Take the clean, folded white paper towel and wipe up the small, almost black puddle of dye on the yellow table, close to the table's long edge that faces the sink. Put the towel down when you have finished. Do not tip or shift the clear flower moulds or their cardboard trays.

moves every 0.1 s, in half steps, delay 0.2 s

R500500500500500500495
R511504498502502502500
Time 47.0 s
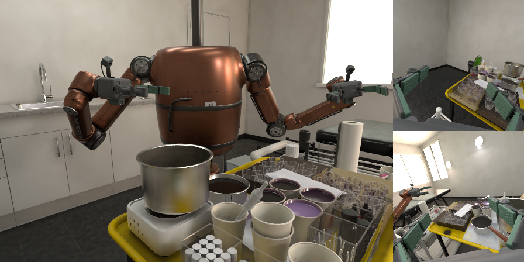C513 R473513436595507471471496404138e382564515 L641520465479507403404518522138e605568578

R526510495505506505484
R552520489508510510500
R576530482513514517477
R597540479516518522500e494464433
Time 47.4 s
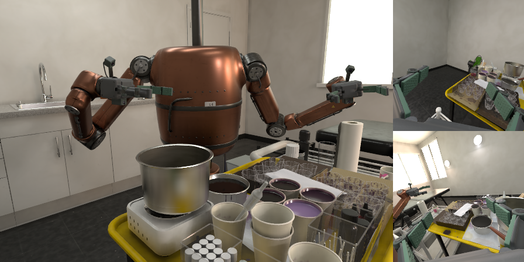C513 R477514435594511468468497405123e382563514 L641520465479507403404518522138e605568578

R610546475519522525479e505458411
R616550475521524525500e528460393
R619548473521524527477e553464381
R619548471521524527500
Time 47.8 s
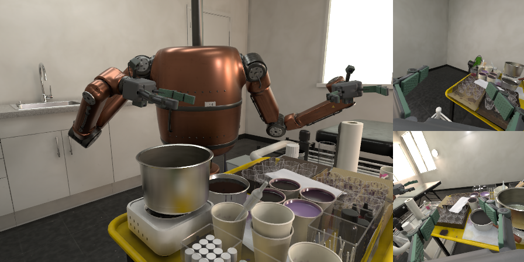C513 R497523430586529458456503410091e383557500 L641520465479507402404518522138e605568578

R619548471521524527479
R619548473521526527500
R619548473521526527477
R619548473521526527500
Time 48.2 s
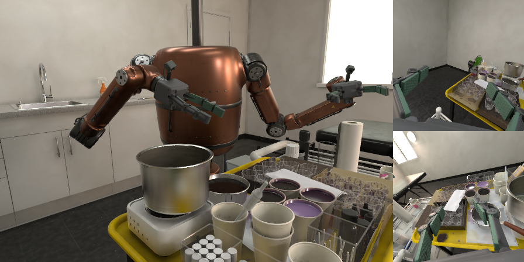C513 R516531426576545452445505417069e399552480 L641520465479507402404518522138e605568578

R621550474522524530492
R620550476522524530500
R620548476523524528500
R614546476519524527500e657454459
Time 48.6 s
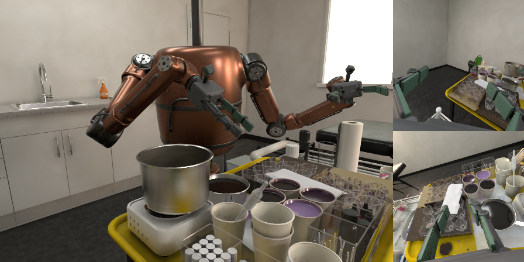C513 R539540421557565449431504428052e424545464 L641520465479507402404518522138e605568578

R605544478517522524500e644448469
R587536485514518520500e613440472
R566528488511514515500e576434472
R539516492508508510500e544446479
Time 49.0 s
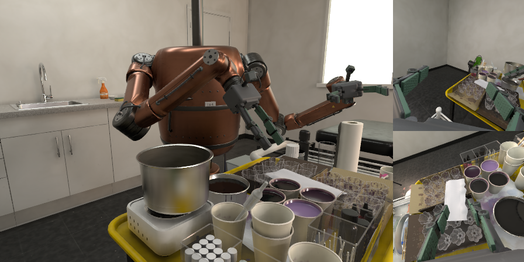C513 R555547417542575450423501437052e449536457 L641521465479507402404518522138e605568578

Re519470490
hold
R500500500
hold
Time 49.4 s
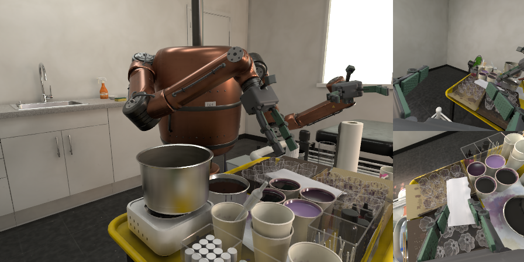C513 R560549416537579451420500440052e455529455 L641520465479507402404518522138e605568578

hold
R505504495
R511514486
R521528472
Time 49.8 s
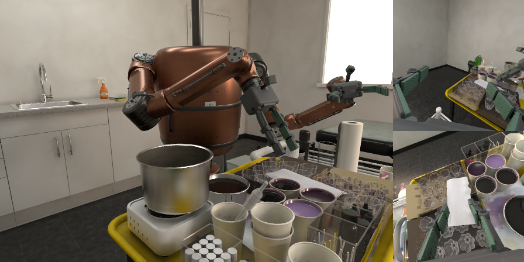C513 R561550416537579451420500440052e455530455 L641520465479507402404518522138e605568578

R532542458
R535550454e522494501
R534556456e519486498
R524554464e511492498
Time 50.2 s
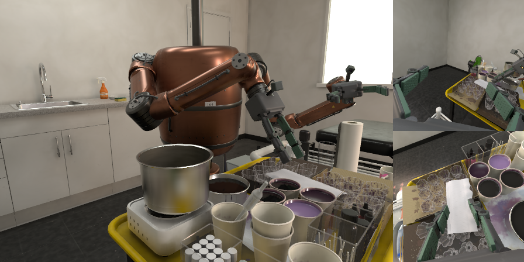C513 R566556410537579451420500440052e459530456 L641521465479507402404518522138e605568578

R515550479e507504504
R507540489
R503532497
R500520500
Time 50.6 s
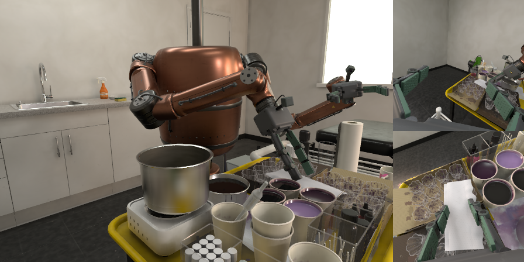C513 R569565405537579451420500440052e461529456 L641521465479507402404518522138e605568578

hold
R498504502
hold
hold
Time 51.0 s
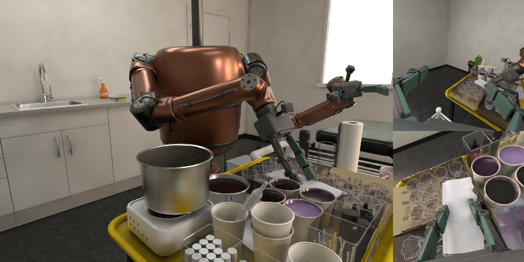C513 R569567405537579451420500439052e460530456 L641520465479507403404518522138e605568578

R498504500500500500490
R498502500498502498490
R498502502498502498490
R498502502497500497490
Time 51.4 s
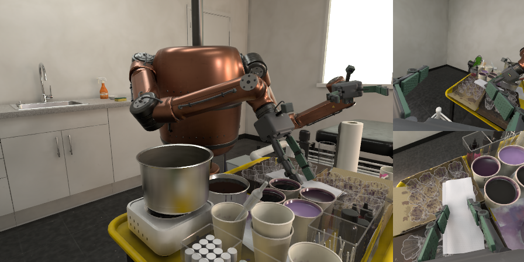C513 R569567405538578450420500440045e460530456 L641520465479507403404518522138e605568578

R498504502496500499490
R498504500496500499490
R500504500498500498490
R498504498498500498490
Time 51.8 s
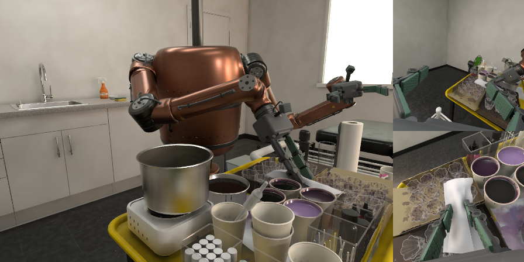C513 R569567405539577448420500440029e459531457 L641520465479507403404518522138e605568578

R498506498498500498490
R498506498498500500490
R498506500498500500492
R498504500500500500495
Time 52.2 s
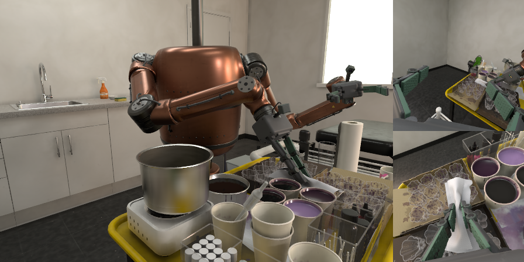C513 R569567405540575448420500440008e458532457 L641520465479507403404518522138e605568578

hold
hold
hold
R498488500
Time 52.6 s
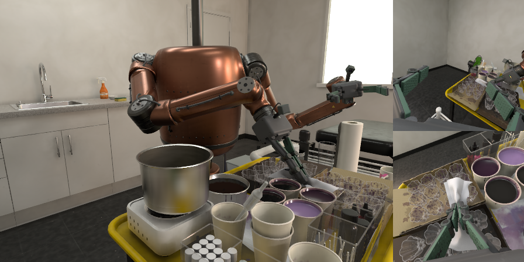C513 R569567405540575448420500439003e458532457 L641520465479507403404518522138e605568578

R498472500500502500490
R498442500
R498422502500498500500
R495412511500490502500
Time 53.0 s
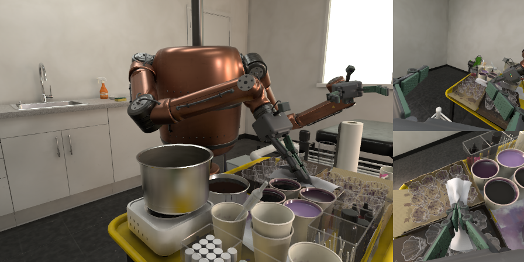C513 R569563405540575447420500440003e458531456 L641521465479507403404518522138e605568578

R491422523499478504500
R485446538499468504500
R484474546501460504500
R481492549501456504500
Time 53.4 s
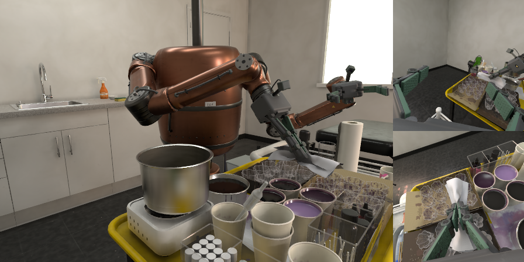C513 R568549409545576452429498430003e456524453 L641520465479507403404518522138e605568578

R482500551501454504500
R482500551501454504500
R482500551501454504500e462516504
R480500551501454504500
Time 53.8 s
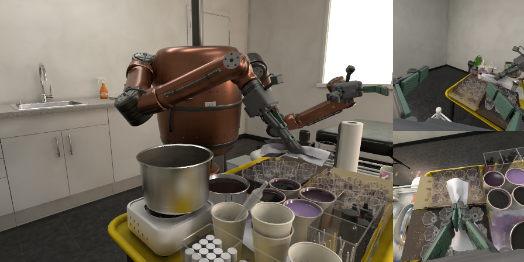C513 R565549417553577464447497415003e448525452 L641520465479507403404518522138e605568578

R480500551501454504500
R480500551501456504500
R480500553501456504500
R482500553501454504500
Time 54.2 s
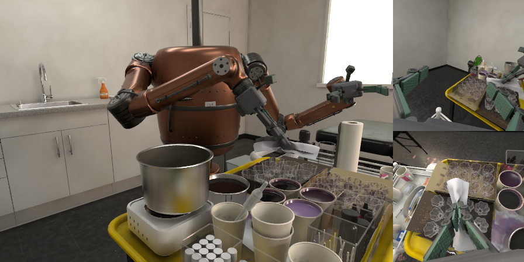C513 R561549427559579482476496403003e442527453 L641520465479507403404518522138e605568578

R480500553501454504500
R480500551501454504500
R480500551501456504500
R480500551501454504500
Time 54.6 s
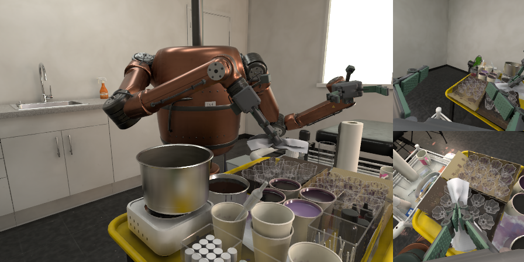C513 R558549435560580496499496400003e439528453 L641520465479507403404518522138e605568578

R480500551501454506500
R480502551501454506500
R480502553501454506500
R480508553501456504500e512506503
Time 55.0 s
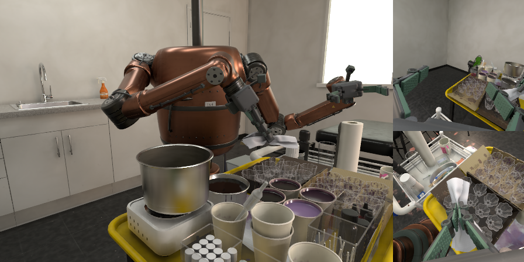C513 R555549444556582512527496404003e439527452 L641520465479507403404518522138e605568578

R480514551501456504500
R480522551501456504500
R479528551501454506500
R481530549501456504500
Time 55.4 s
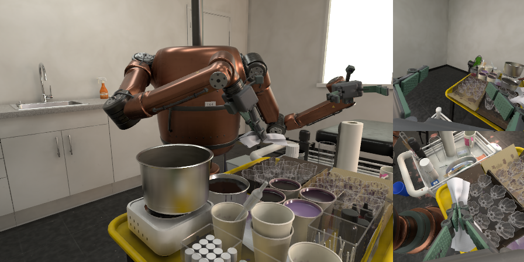C513 R551551453548583527551498414003e440528453 L641520465479507403404518522138e605568578

R482530543501462504500
R486524534501470504500
R488518524500478502500
R493510515
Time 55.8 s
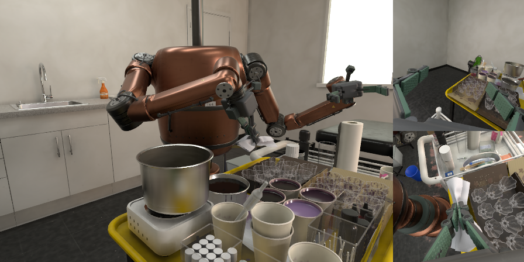C513 R548557461537585538572500430003e443529453 L641520465479507403404518522138e605568578

R496504507500494500500
hold
hold
R500516500
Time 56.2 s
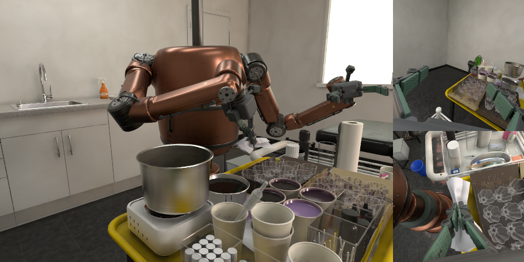C513 R547558462536585540574500433003e443530454 L641520465479507403404518522138e605568578

R500534498
R503556495502500498500
R506566491505500495500
R509566486510500490500
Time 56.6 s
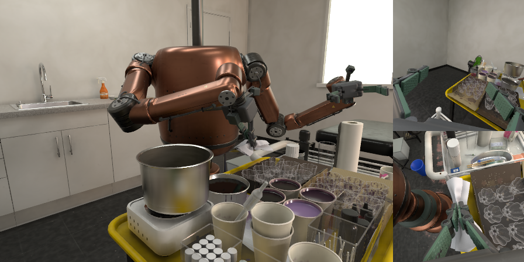C513 R548562462536584540574500433003e443532455 L641520465479507403404518522138e605568578

R510556482513502487500
R510546482513502487500
R509540486510500490500
R508536493
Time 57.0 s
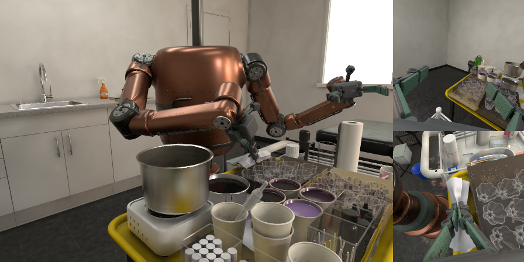C513 R549573459541579546574501433003e442539459 L641520465479507403404518522138e605568578

R503530497
R495518497e496514507
R488508491
R482502488495500503500
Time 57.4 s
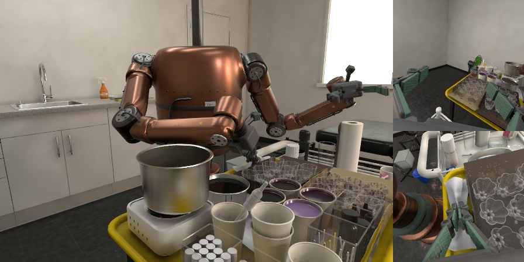C513 R550579458543577548574500433003e443542460 L641521465479507403404518522138e605568578

R481500485495500505500
R481500484492500507500
R481500484492500507500
R480502481492500507500
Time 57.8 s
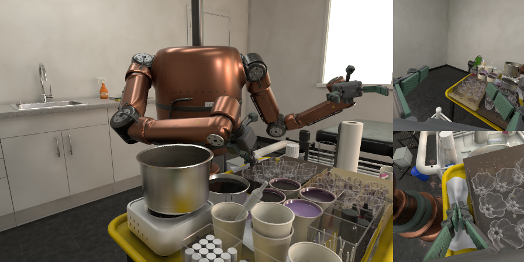C513 R547578456542579546574500433003e441542460 L641520465479507403404518522138e605568578

R478502481492500507500
R476502480492500508500
R476502478492500508500
R476502478492500508500
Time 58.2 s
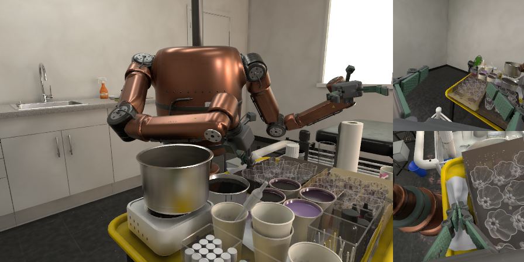C513 R543578452538583542574500433003e439539458 L641520465479507403404518522138e605568578

R474502478492500508500
R474502478492500508500
R475502476492500508500
R475502476492498507500
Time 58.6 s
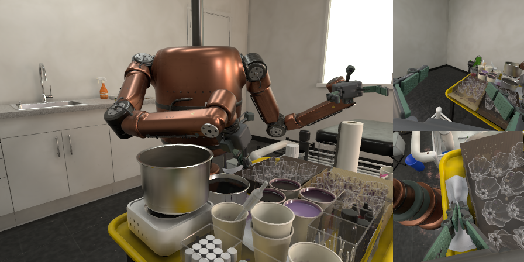C513 R540578449535586538574500433003e438536457 L641520465479507403404518522138e605568578

R475502476495498505500
R474502478497500503500
R474502478
R476502478
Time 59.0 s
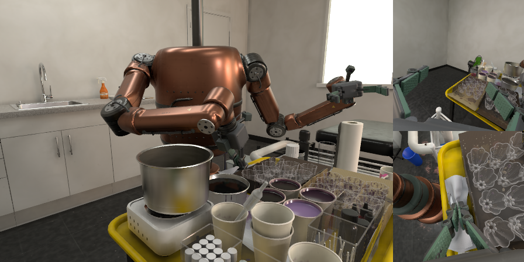C513 R536578445532588536574500433003e436534455 L641520465479507403404518522138e605568578

R478502481
R480502481
R479502483
R481502484
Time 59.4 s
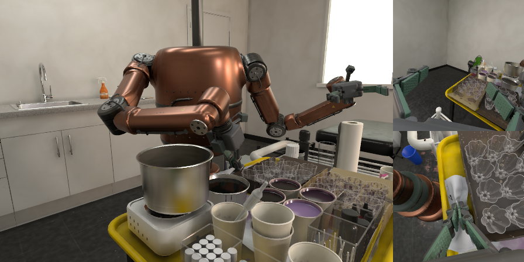C513 R532578441532588535574500433003e433533455 L641520465479507403404518522138e605568578

R485502486
R495502495
R505502503
R514502509
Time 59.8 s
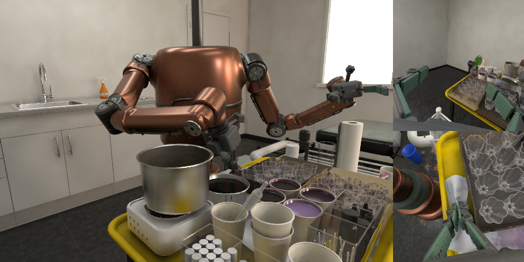C513 R530578439532588535574500433003e432532455 L641520465479507403404518522138e605568578

R520502513
R526502514
R527502516
R527502518
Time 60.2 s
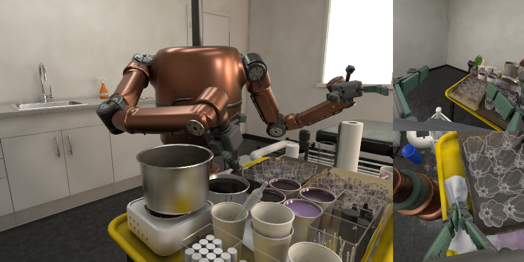C513 R532578440532588535574500433003e434532455 L641520465479507403404518522138e605568578

R524502522
R525502524
R525502524503500497500
R527502525505500495500
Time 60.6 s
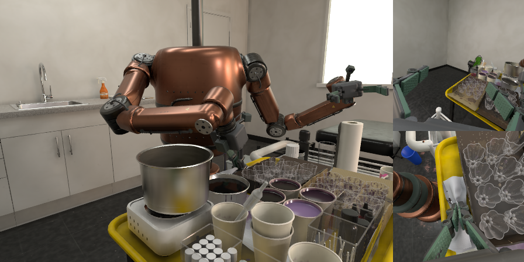C513 R537578444532588535574500433003e437533455 L641520465479507403404518522138e605568578

R525502524508500493500
R525502526508500492500
R525502526508500492500e513524513
R525502526508498492500e515524514
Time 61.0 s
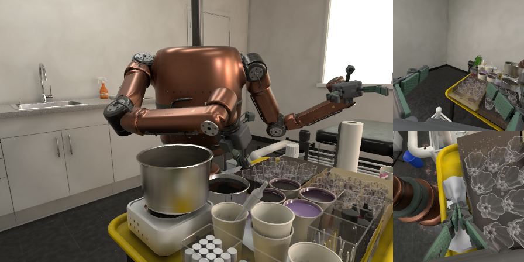C513 R540578447534586538574500433003e439535456 L641520465479507403404518522138e605568578

R525502526508498492500
R525502524508500492500
R525502524508500492500
R524500522508500493500
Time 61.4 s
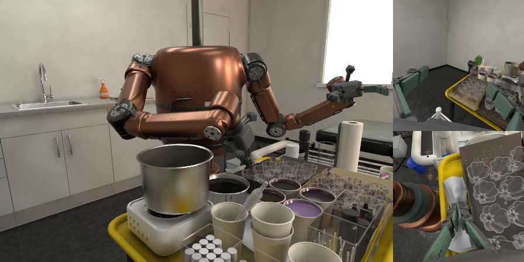C513 R545578451538582542574500433003e441538458 L641520465479507403404518522138e605568578

R522500521508500493500
R520502519508500493500
R518502518508500493500
R517502516505500495500
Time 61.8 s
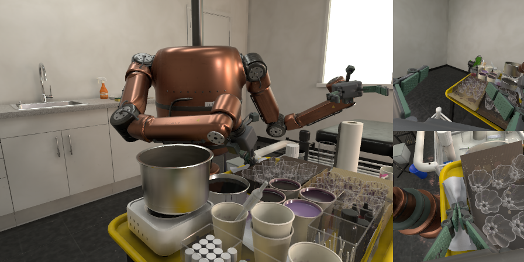C513 R548579455541579546574500433003e443541459 L641520465479507403404518522138e605568578

R515500516
R510500512502500498500
hold
hold
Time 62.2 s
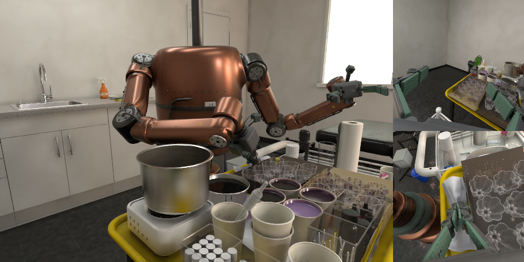C513 R551579457543577547574500433003e444542460 L641520465479507403404518522138e605568578

hold
R494502499
R487502495498498502500
R477500493495500503500
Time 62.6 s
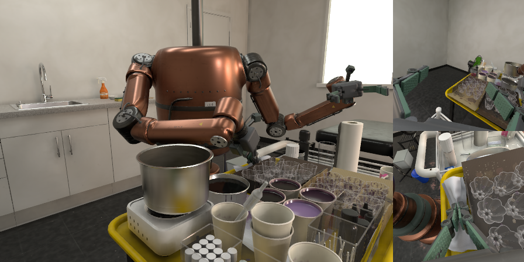C513 R551579457543577548574500433003e444542460 L641520465479507403404518522138e605568578

R471500492495500505500
R467500491492500507500
R469500491492498507500
R471502485492500508500
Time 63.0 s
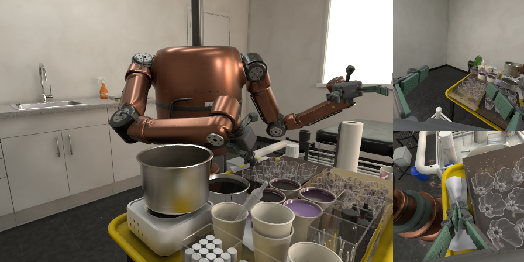C513 R547578456542579545574500433003e440541460 L641520465479507403404518522138e605568578

R473502482492500510500
R474502480487500513500
R476502478482500518500
R474502478477500521500
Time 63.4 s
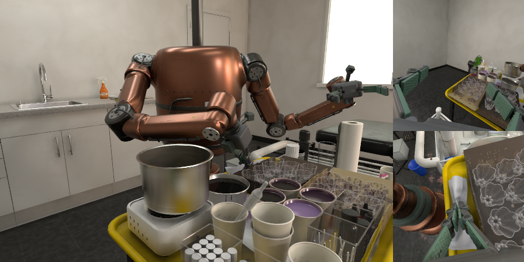C513 R541578453536584540574500433003e438538458 L641520465479507403404518522138e605568578

R476502478476500523500
R474502478474498523500
R474504478477498521500
R475504476482500515500
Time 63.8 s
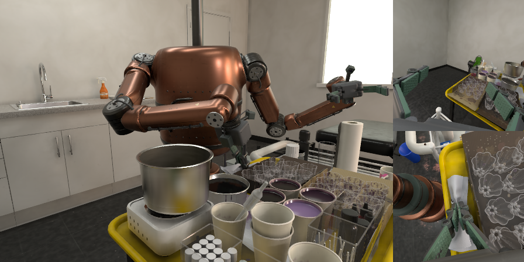C513 R538578450526592529574500433003e438531454 L641520465479507402404518522138e605568578

R473504475492500508500
R473502475
R475502476
R476504478
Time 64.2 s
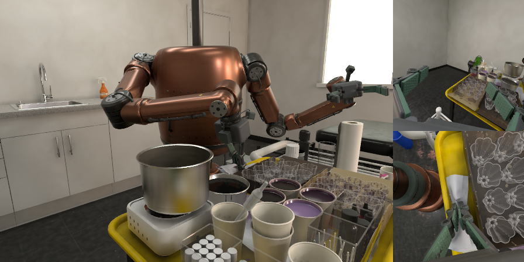C513 R533578445520595522574500433003e437527453 L641520465479507403404518522138e605568578

R478504479e487504503
R480504481
R483504484
R493504492
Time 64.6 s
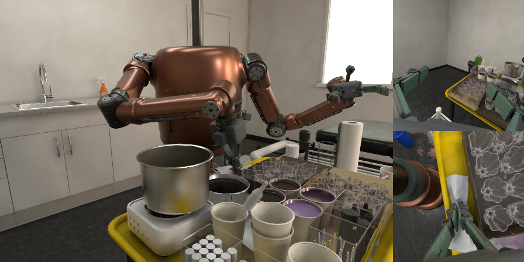C513 R530578442520595522574500433003e435527453 L641520465479507403404518522138e605568578

R504502499
R513502505
R521502507
R525502508
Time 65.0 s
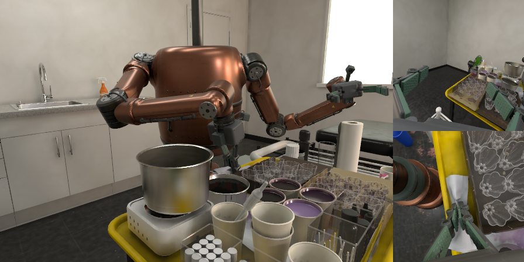C513 R530578441520596522574500433003e435527453 L641520465479507403404518522138e605568578

R527502508
R526502510
R528502514
R525502516
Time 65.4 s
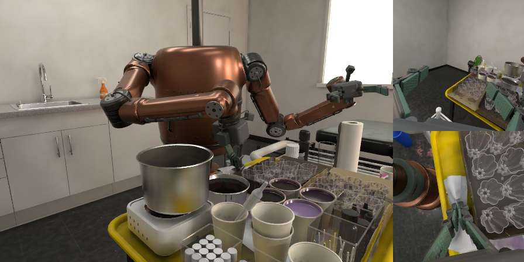C513 R534578442519596522574500433003e438527452 L641520465479507403404518522138e605568578

R524502520
R522502519506500493500
R522502521511500488500
R520502519516500483500
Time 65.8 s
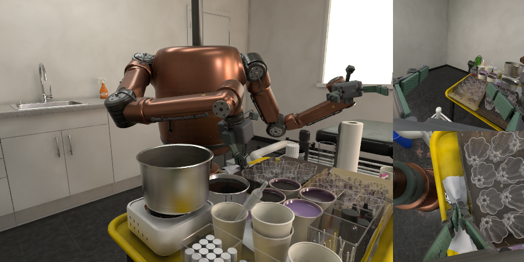C513 R538578445520595522574500433003e441527453 L641520465479507402404518522138e605568578

R520502519518500482500
R520502519520500482500
R520502519520500482500
R520502519520500482500
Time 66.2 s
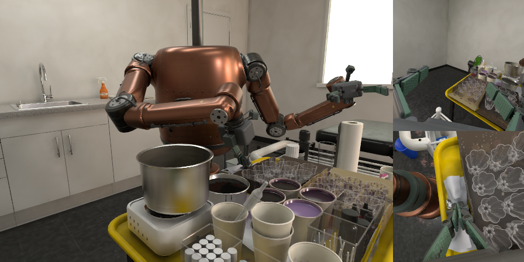C513 R541578448530590533574500433003e441532455 L641520465479507403404518522138e605568578

R520502519518500484500
R520502521516500485500
R522502521511500488500
R522502521508500492500
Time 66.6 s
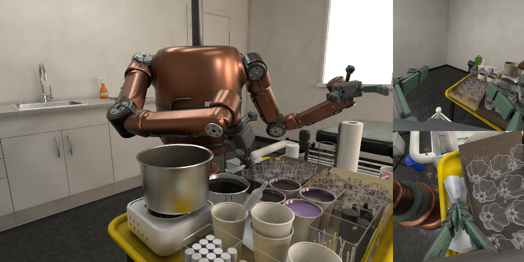C513 R544578451537583541574500433003e441537457 L641520465479507403404518522138e605568578

R520502519508500493500
R518502518508500493500
R519502516508500493500
R517502516
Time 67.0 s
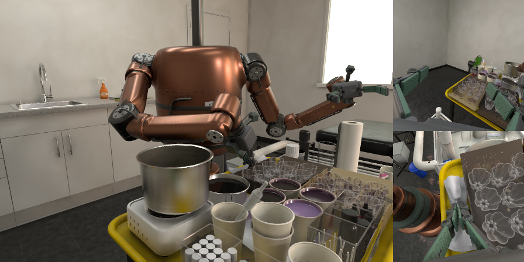C513 R547578454541579545574500433003e442540459 L641520465479507403404518522138e605568578

R517502516505500495500
R515502516
R515500518
R508490520500498500500
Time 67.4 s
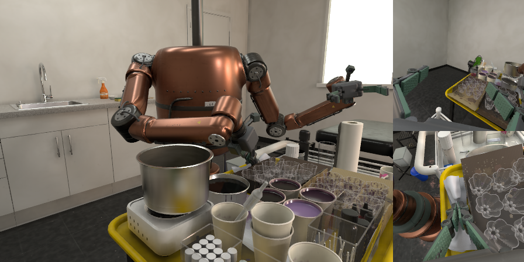C513 R550578456543577547574500433003e443541460 L641520465479507403404518522138e605568578

R504476528495498503500
R505458542490500508500e505484489
R509444553487500511500e514474485
R523444562489500512500
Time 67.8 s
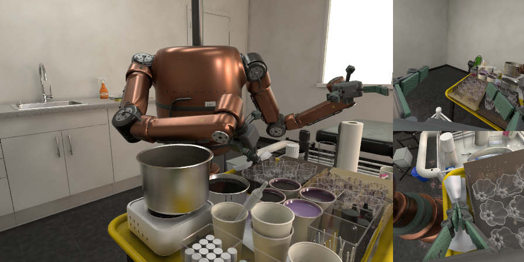C513 R551575460541579545574500433003e443540459 L641521465479507403404518522138e605568578

R533448563492498508500
R533462554495498505500
R526472541497498503500
R514484521
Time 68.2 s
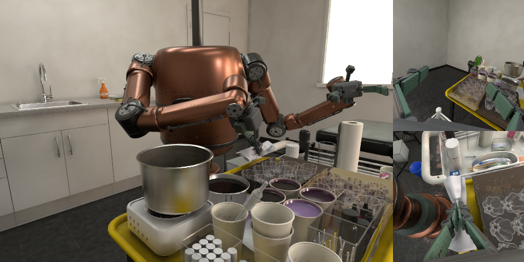C513 R556566471536584540574500433003e449535457 L641520465479507403404518522138e605568578

hold
hold
hold
hold
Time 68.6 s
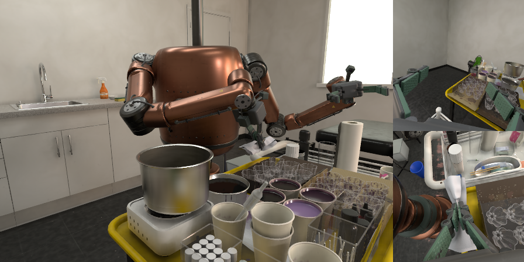C513 R557564474535585540574500433003e451534456 L641520465479507403404518522138e605568578

R482498500
R463498502
R438496503
R425496504
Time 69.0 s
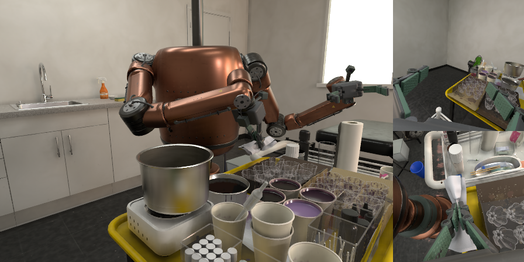C513 R554564474536585539574500433003e449534456 L641521465479507403404518522138e605568578

R430494503
R446496502
R469498501
hold
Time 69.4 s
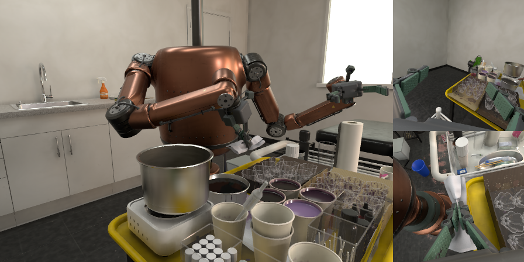C513 R542563474536585539574500433003e438536457 L641520465479507403404518522138e605568578

R496500501
hold
hold
R505504485
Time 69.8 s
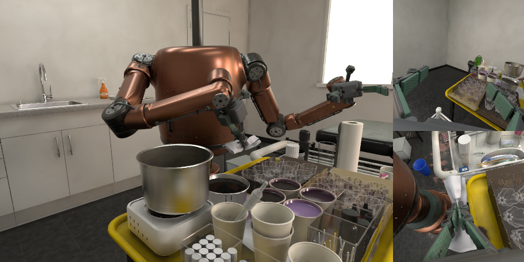C513 R541563474535585540574500433003e437536457 L641520465479507403404518522138e605568578

R516512467
R525522442500500498500e525502499
R530532431503500497500
R523540435506502491500
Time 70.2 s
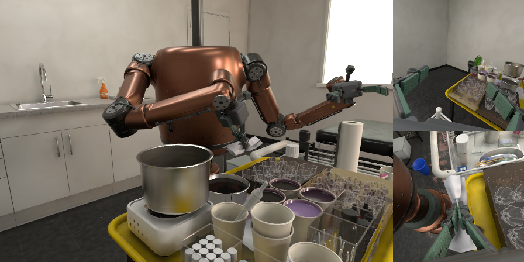C513 R544565469535584540575501433003e439536456 L641520465479507403404518522138e605568578

R511544449511502488500
R502546466513502487500
R497544479511502486500
R496538489508500492500
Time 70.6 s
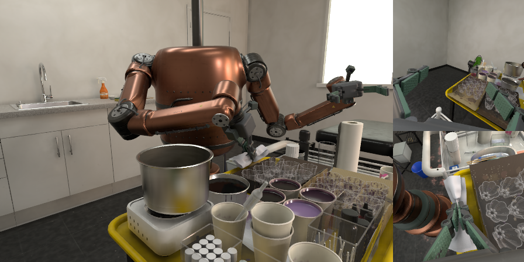C513 R547574459541579546574501433003e441540459 L641520465479507403404518522138e605568578

R497532495503500497500
R495520497498500502500
R491510496493500505500
R488502491490500508500
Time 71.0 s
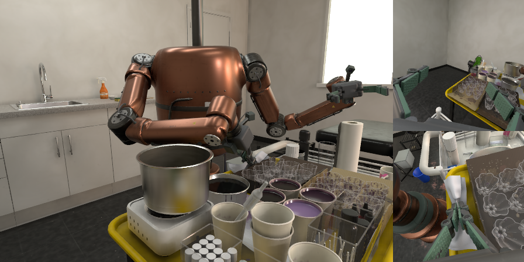C513 R546578458543577548574500433003e440543461 L641520465479507403404518522138e605568578

R484502488490500510500
R485502486489500512500
R483502486489500512500
R481502485487500513500
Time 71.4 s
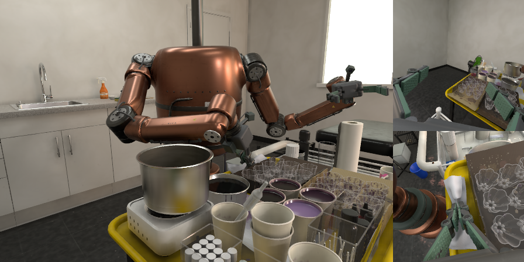C513 R544578456540581543574499433003e439541459 L641520465479507403404518522138e605568578

R481502484484500515500
R481502484482500518500
R481502484479500520500
R479502483479500520500
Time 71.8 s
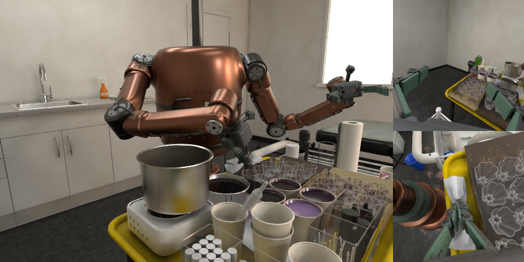C513 R541578454533587536574500433003e438536457 L641520465479507403404518522138e605568578

R478502481479500520500
R476502478482500516500
R476502478487500513500
R476502480
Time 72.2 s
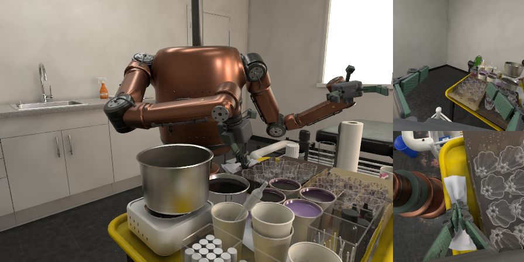C513 R538578451523594525574500433003e439530453 L641520465479507403404518522138e605568578

R474502478
R473502475
R473502475
R475502476
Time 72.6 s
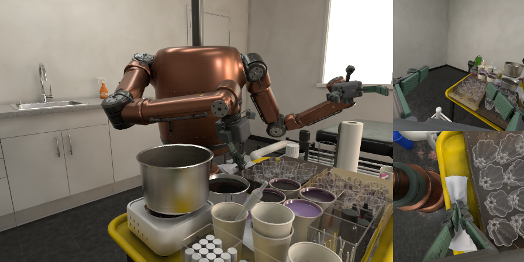C513 R534578447520595522574500433003e437528453 L641520465479507403404518522138e605568578

R474502478
R474502478
R476502478
R478502479
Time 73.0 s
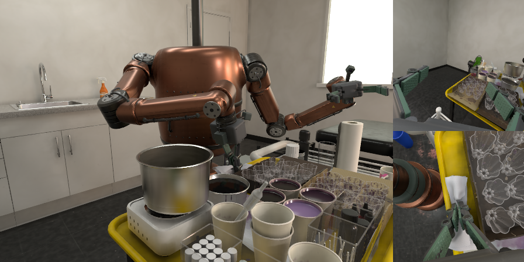C513 R530578443520595522574500433003e434527452 L641520465479507403404518522138e605568578

R478502479
R478502481e489502504
R478502481
R479502483
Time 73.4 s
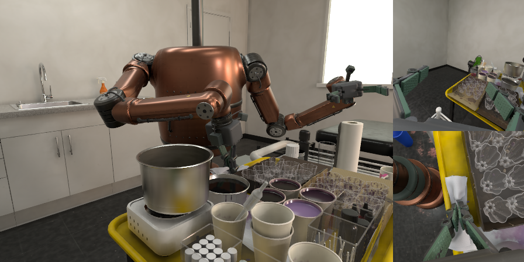C513 R527578440520595522574500433003e432527453 L641520465479507403404518522138e605568578

R481502484
R483502486
R486502489
R493502494
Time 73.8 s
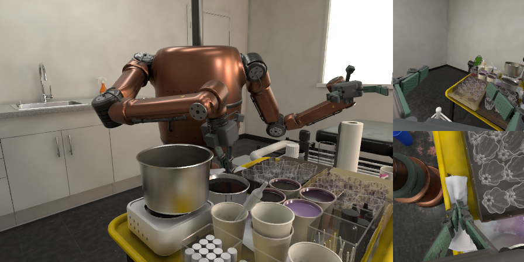C513 R524578437520595522574500433003e430527453 L641520465479507403404518522138e605568578

R503504505
R510502510
R517502516
R520502521
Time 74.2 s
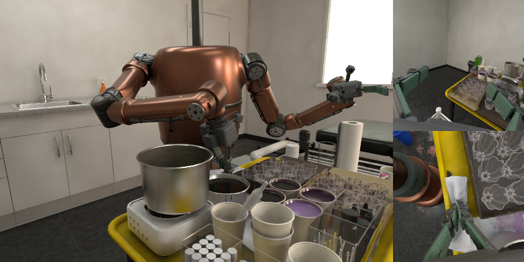C513 R524578437520595522574500433003e430527453 L641520465479507403404518522138e605568578

R521502523
R523502524
R525502524
R525502526
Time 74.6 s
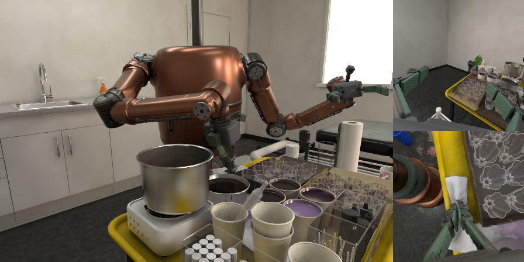C513 R528578440520596522574500433003e432527453 L641520465479507403404518522138e605568578

R525502526
R527502526
R527502526
R527502526
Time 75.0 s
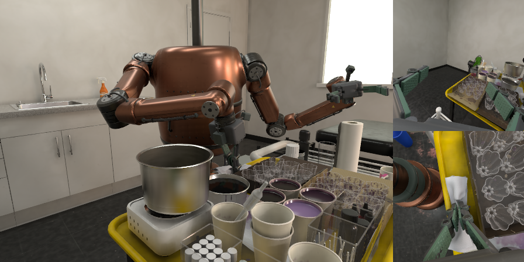C513 R531578444520596522574500433003e435527453 L641520465479507403404518522138e605568578

R525502526
R525502526
R523502524502498498500
R520502521506498493500
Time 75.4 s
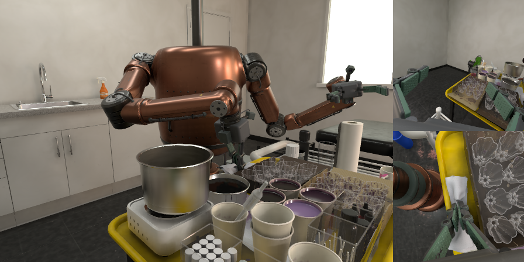C513 R536579448520596522574500433003e439528453 L641520465479507403404518522138e605568578

R519502516513500489500
R515502516516500485500
R513500513516500485500
hold
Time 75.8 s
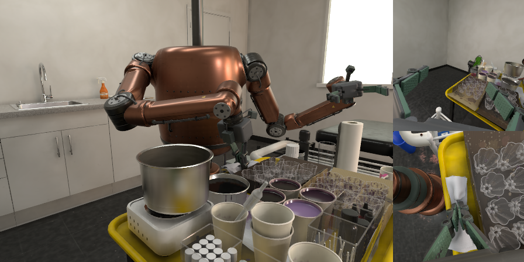C513 R539578451525592529574500433003e440531454 L641520465479507403404518522138e605568578

R505502505
hold
R502502502
hold
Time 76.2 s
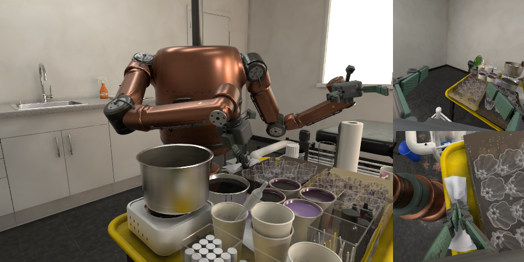C513 R540578452528591531574500433003e439533455 L641520465479507403404518522138e605568578

hold
R498502500497500503500
R495502495492500507500
R490502492487500511500
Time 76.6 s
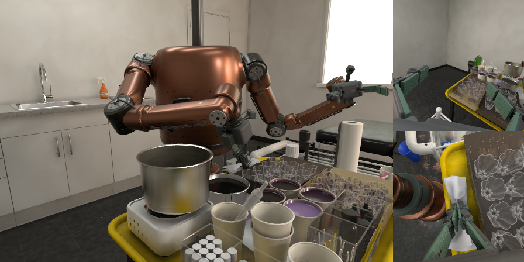C513 R540578452528591531574500433003e439533455 L641520465479507403404518522138e605568578

R486502489485500513500
R483502486487500511500
R481502484492500510500
R479502483
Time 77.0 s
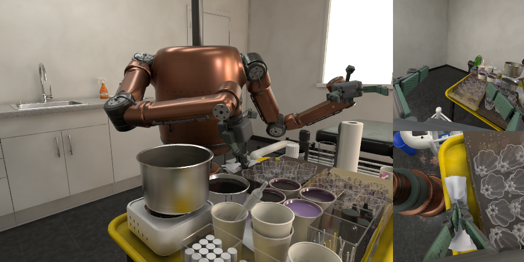C513 R538578450522595523574500433003e440529453 L641520465479507402404518522138e605568578

R478502481497500503500e490500500
R476502480
R476502478
R476502478
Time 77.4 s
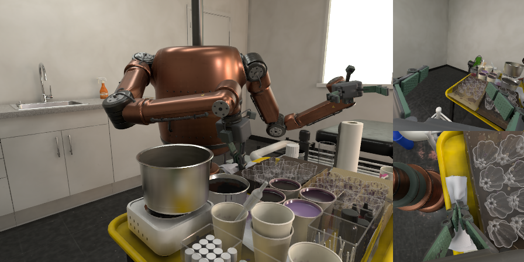C513 R535578448520595522574500433003e438528453 L641521465479507403404518522138e605568578

R478502479
R478502481
R478502481
R479502483
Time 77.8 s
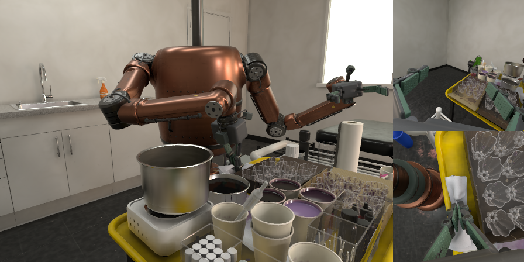C513 R531578444520595522574500433003e435528453 L641520465479507403404518522138e605568578

R481502484
R483502486
R485502486
R493502494
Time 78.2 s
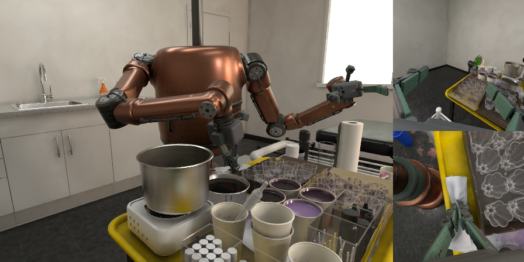C513 R528578441520595522574500433003e433527453 L641520465479507403404518522138e605568578

R502502502
R508502510
R513502513
R517502516
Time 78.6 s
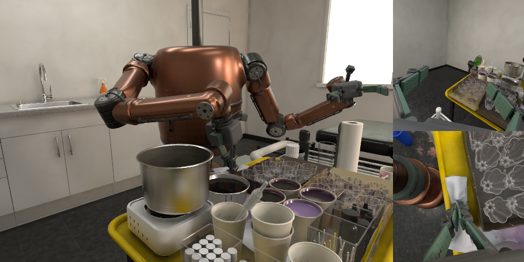C513 R528578441520596522574500433003e433527453 L641520465479507403404518522138e605568578

R516502518
R518502520
R520502521
R522502521
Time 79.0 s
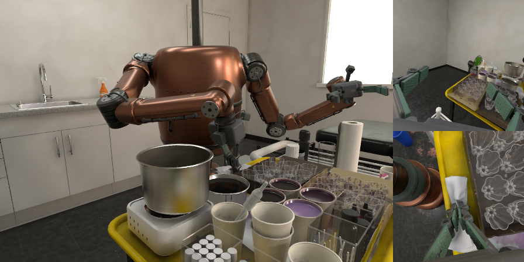C513 R531578443520596522574500433003e435527453 L641520465479507403404518522138e605568578

R522502521
R522502521
R521502523
R521502523502500498500
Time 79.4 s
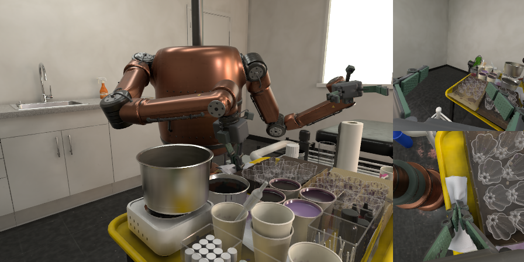C513 R535579447520596522574500433003e438528453 L641520465479507403404518522138e605568578

R522502521505500495500
R520502519510500490500
R520500519516500485500
R518500518518500482500
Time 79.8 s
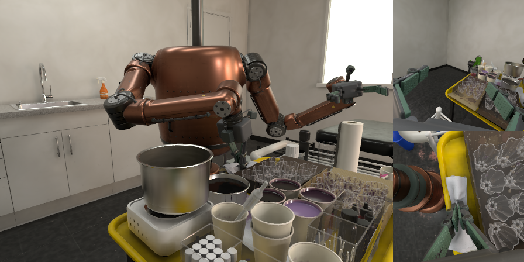C513 R538579450522595524574500433003e440529453 L641520465479507403404518522138e605568578

R516502518518500482500
R517502516518500482500
R515502516518500484500
R515502516515500487500
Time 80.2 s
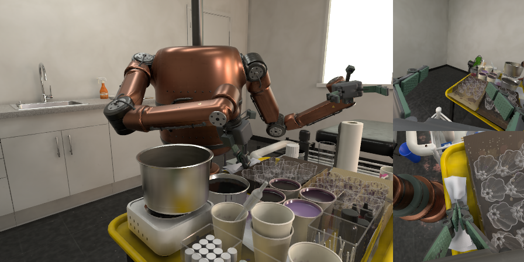C513 R541578453532588535574500433003e438534456 L641520465479507403404518522138e605568578

R513502513513500489500
R513502513510500490500
R511498513508500492500
R513486515
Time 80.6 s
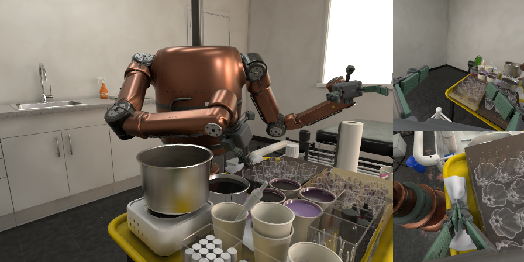C513 R543578455537583541574500433003e438539458 L641520465479507403404518522138e605568578

R514470520
R510450537500500502500e510490494
R504438554497500503500e506486491
R494440572495498505500e497488493
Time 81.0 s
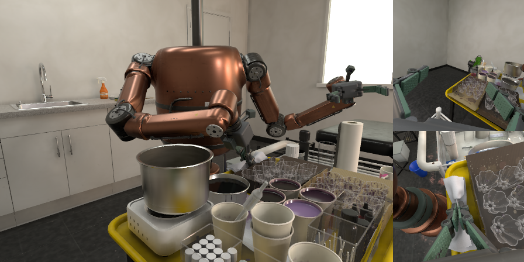C513 R545574459539582543574500433003e439539458 L641520465479507403404518522138e605568578

R484448580495498505500e491490494
R482464572497498505500
R484476554497500503500
R492486529
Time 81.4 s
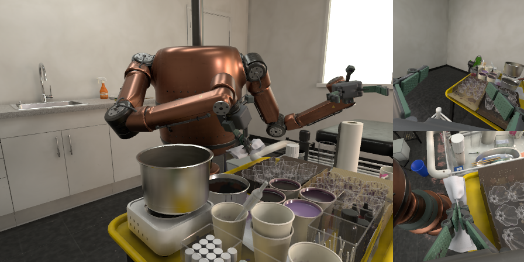C513 R544565472537584540574499433003e438537457 L641520465479507403404518522138e605568578

hold
hold
hold
hold
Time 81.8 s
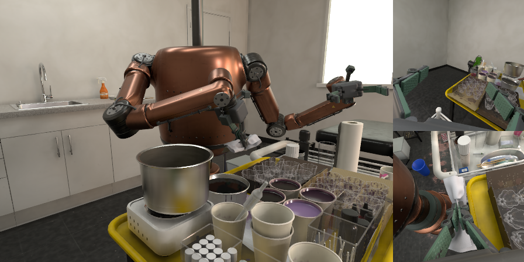C513 R543563475536585539574500433003e437537457 L641520465479507403404518522138e605568578

hold
hold
hold
R500502498
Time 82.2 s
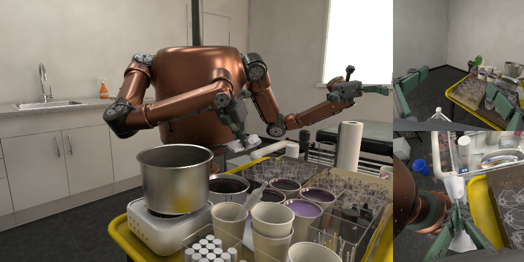C513 R543563475536585539574500433003e437537457 L641520465479507403404518522138e605568578

R502506484497500503500
R502510466494500507500
R503518439490500510500
R505526421485498513500
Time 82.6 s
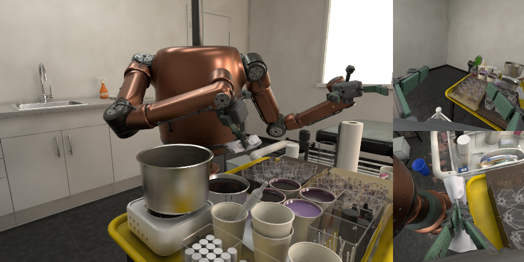C513 R543564473535586538574500433003e438535456 L641520465479507403404518522138e605568578

R502536416482500516500
R498544426480500518500
R494550445480500516500
R489550465482500515500
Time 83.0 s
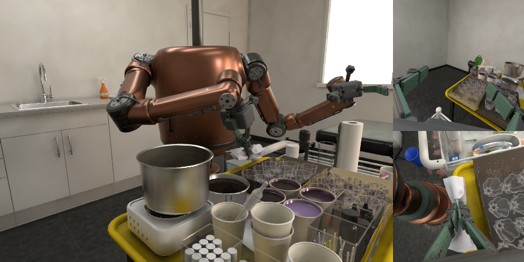C513 R543571458525592529574501433003e443529453 L641521465479507402404518522138e605568578

R488542479485500511500
R488532489488500508500
R487520493490500506500
R488508491492500507500
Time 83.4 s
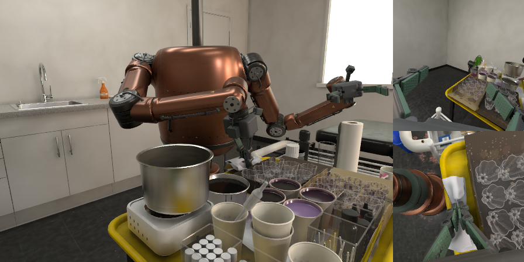C513 R542578454519596521574500433003e444527453 L641521465479507402404518522138e605568578

R484502488e498498500
R483502484
R479502483500500502500
R478502481
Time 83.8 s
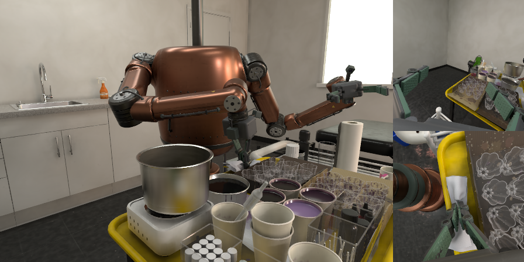C513 R539579452517597518574500433003e443527452 L641520465479507403404518522138e605568578

R476502480
R476502478
R476502478
R478502479
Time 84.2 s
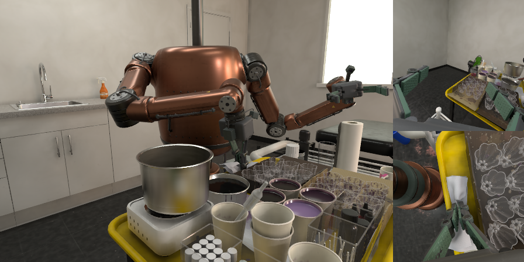C513 R536578449516597518574500433003e441526452 L641520465479507403404518522138e605568578

R478502481
R480502481
R481502484
R484502488
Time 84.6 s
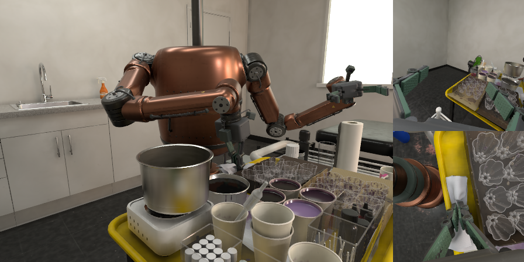C513 R533578446516597518574500433003e438526452 L641520465479507403404518522138e605568578

R493502496
R501502504
R510502510
R515502516
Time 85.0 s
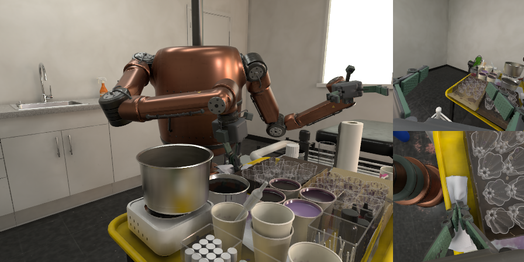C513 R532579444516597518574500433003e437525452 L641520465479507403404518522138e605568578

R518502520
R520502521
R520502521
R520502521
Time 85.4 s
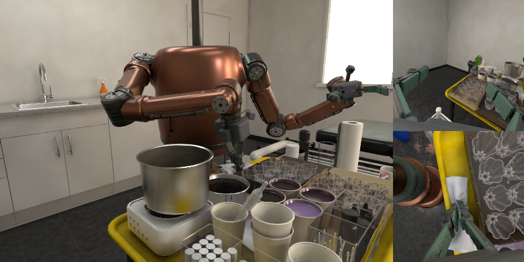C513 R534579447516597518574500433003e439526452 L641520465479507403404518522138e605568578

R520502521
R520502521
R518502518
R515502516
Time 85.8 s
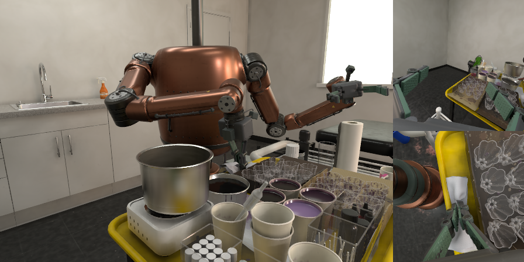C513 R537579450516597518574500433003e442526452 L641520465479507403404518522138e605568578

R507502506
R497502497
R490502492
R485502486
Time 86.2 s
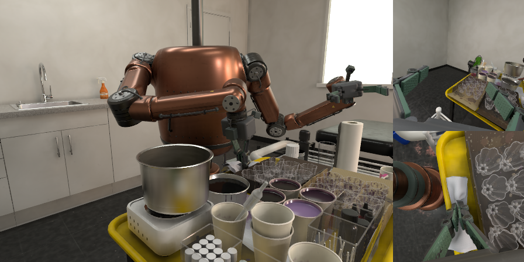C513 R539579451516597518574500433003e443526452 L641520465479507403404518522138e605568578

R481502484
R480502481
R481502484
R481502484
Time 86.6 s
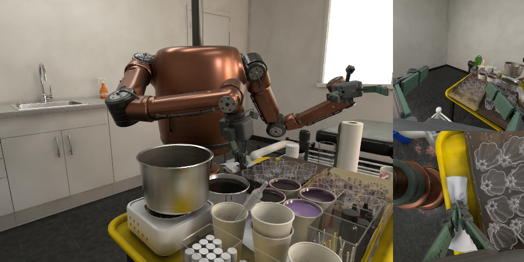C513 R536579449516597518574500433003e441526452 L641520465479507403404518522138e605568578

R483502486
R485502486
R490502492
hold
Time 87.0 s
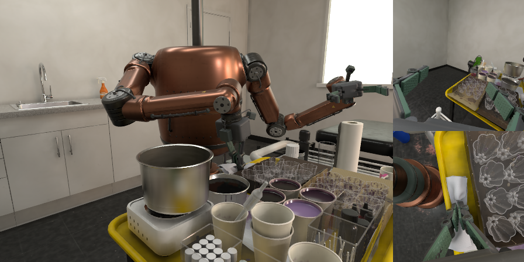C513 R533579446516597518574500433003e438525452 L641520465479507403404518522138e605568578

hold
hold
R502502502500500498500
R507502508502500498500
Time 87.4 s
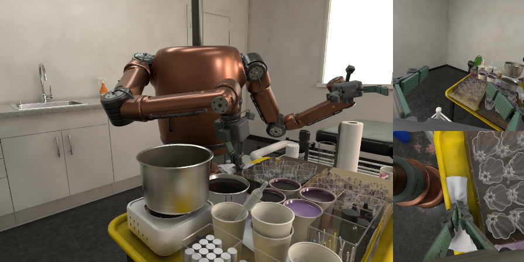C513 R533579446516597518574500433003e438525452 L641520465479507403404518522138e605568578

R510502510
R515502516502500498500
R518502518
R520502521
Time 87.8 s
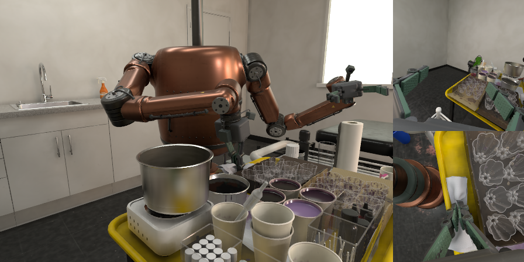C513 R534579447517597519574500433003e439526452 L641520465479507403404518522138e605568578

R520502521e518512504
R520502521
R520502521
R520502521
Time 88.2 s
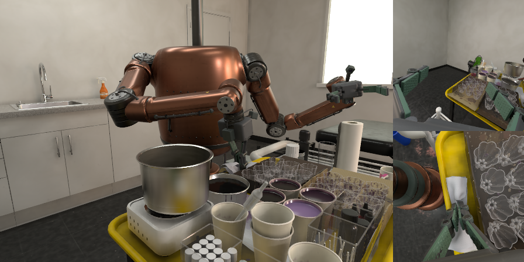C513 R538579450517597519574500433003e441527452 L641521465479507402404518522138e605568578

R518502518
R518502518
R517502516
R515500516
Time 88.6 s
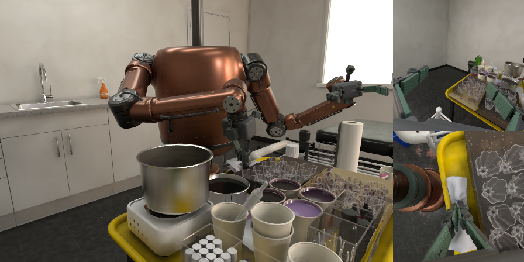C513 R541579453517597519574500433003e444527452 L641520465479507402404518522138e605568578

R511492513505500497500
R510482512508500492500
R509466514513500487500
R508454520518500482500
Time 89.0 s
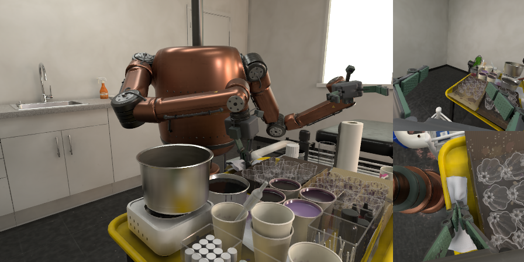C513 R543578455519596521574500433003e446528453 L641521465479507403404518522138e605568578

R505448542521500480500
R500450564521500480500
R495454579518500484500
R492462580517498487500
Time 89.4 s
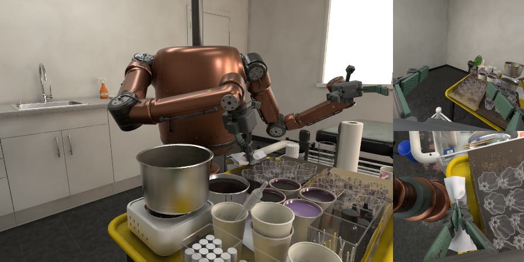C513 R544568463530590532574499432003e441531454 L641520465479507403404518522138e605568578

R492472566514498491500e484530517
R495482548510498492500
R496490528
R499496514502500498500
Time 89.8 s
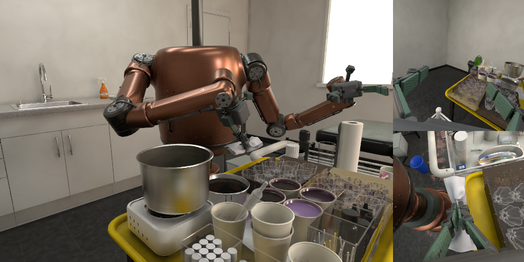C513 R543564474535585538574500433003e438536457 L641520465479507403404518522138e605568578

R500498502
R500500500
hold
R500500498
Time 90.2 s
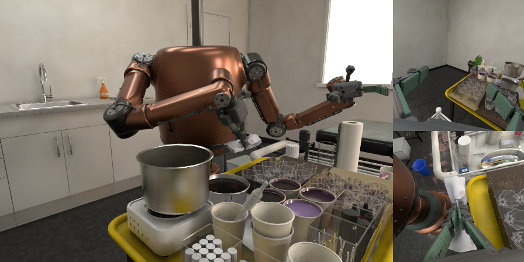C513 R543563475536585539574500433003e438536457 L641521465479507403404518522138e605568578

R512502492
R526506483
R543510471
R556516461
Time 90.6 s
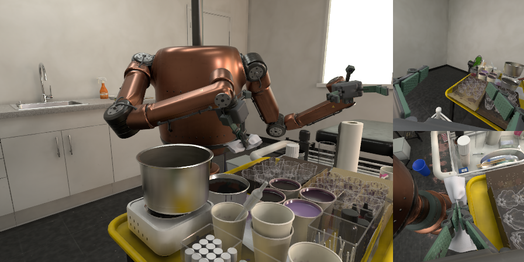C513 R545564473535585540574500433003e439536457 L641520465479507402404518522138e605568578

R556528459
R547542463
R532552474
R518552484
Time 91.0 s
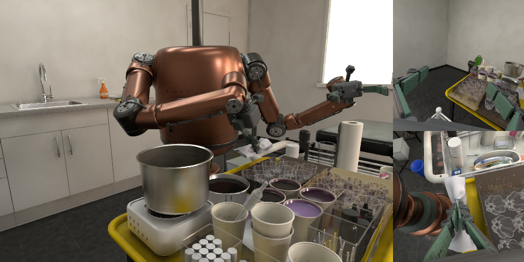C513 R554568467535585540574501433003e448534456 L641521465479507402404518522138e605568578

R508546492
R503534497
R500520498
R500508500
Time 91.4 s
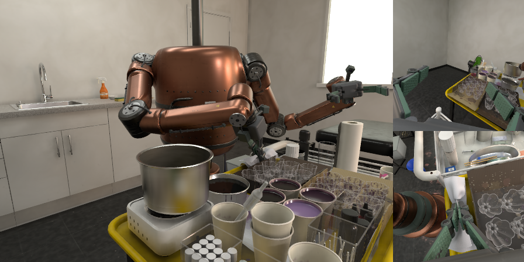C513 R556577465535585540574500433003e450537458 L641520465479507403404518522138e605568578

hold
hold
hold
R498498500500500500512
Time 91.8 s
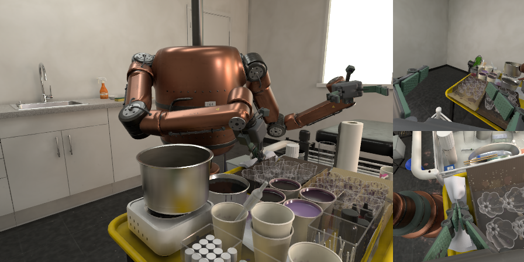C513 R556578465536585539574500433003e450538458 L641520465479507403404518522138e605568578

R498496500
hold
R498494500500500500506
R497482497
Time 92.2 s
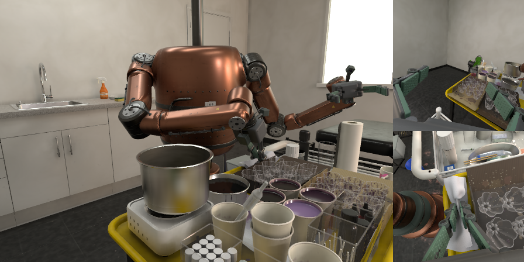C513 R556577465536585539574500433016e449537458 L641520465479507403404518522138e605568578

R493466494500500500507
R490448490e496482489
R486440489500500500525
R482440490
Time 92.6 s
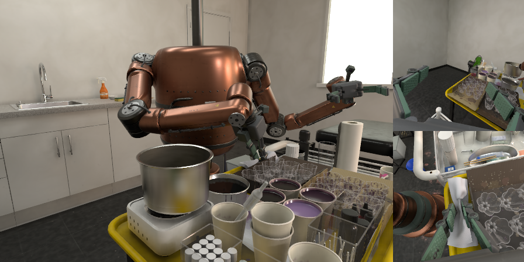C513 R555571464536585539574500433025e449535457 L641521465479507403404518522138e605568578

R479444493500500500539
R476450497
R478452499500500500540
R478452499500498500536
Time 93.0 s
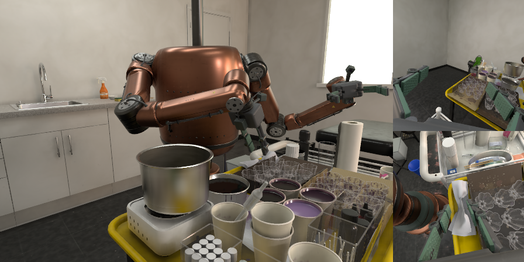C513 R552562463536585539574500433057e447531455 L641520465479507403404518522138e605568578

R478454499500498500540
R478454497500500500540
R478454499502500500540
R478454497502500500540
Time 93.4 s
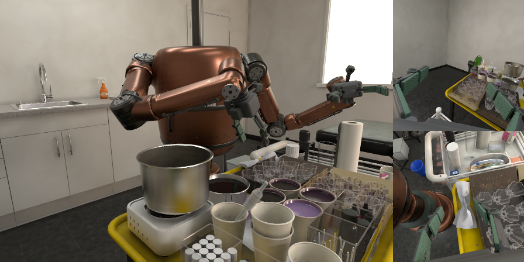C513 R548553462536585539574500433092e445528453 L641520465479507403404518522138e605568578

R480458500500500500540
R484464498500500500532
R488474499
R492486498
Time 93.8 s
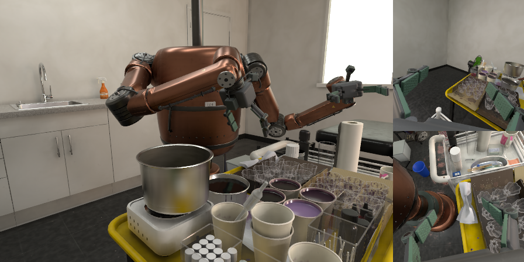C513 R545547462536585539574500433124e442524451 L641520465479507403404518522138e605568578

hold
hold
hold
hold
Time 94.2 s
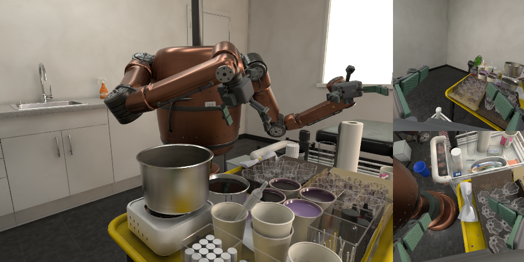C513 R544545462536585539574500433138e442523451 L641520465479507403404518522138e605568578

hold
hold
hold
hold
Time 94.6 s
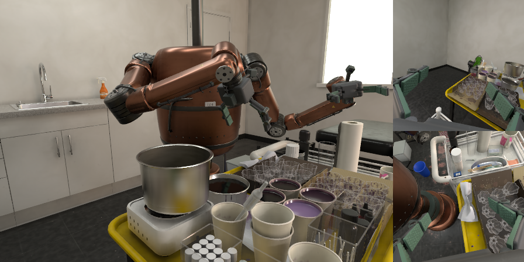C513 R544545462536585539574500433138e442523451 L641520465479507403404518522138e605568578

hold
hold
hold
hold
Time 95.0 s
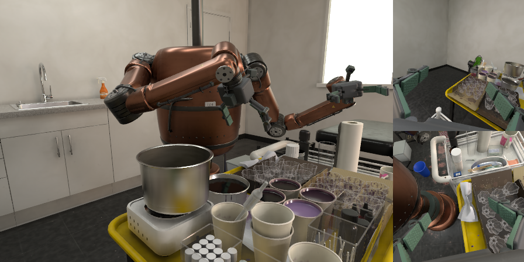C513 R544545462536585539574500433138e442523451 L641520465479507403404518522138e605568578

hold
hold
hold
hold
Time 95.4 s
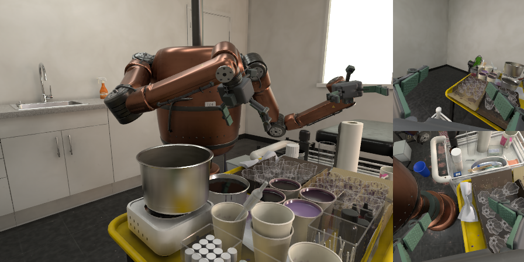C513 R544545462536585539574500433138e442523451 L641520465479507403404518522138e605568578

done
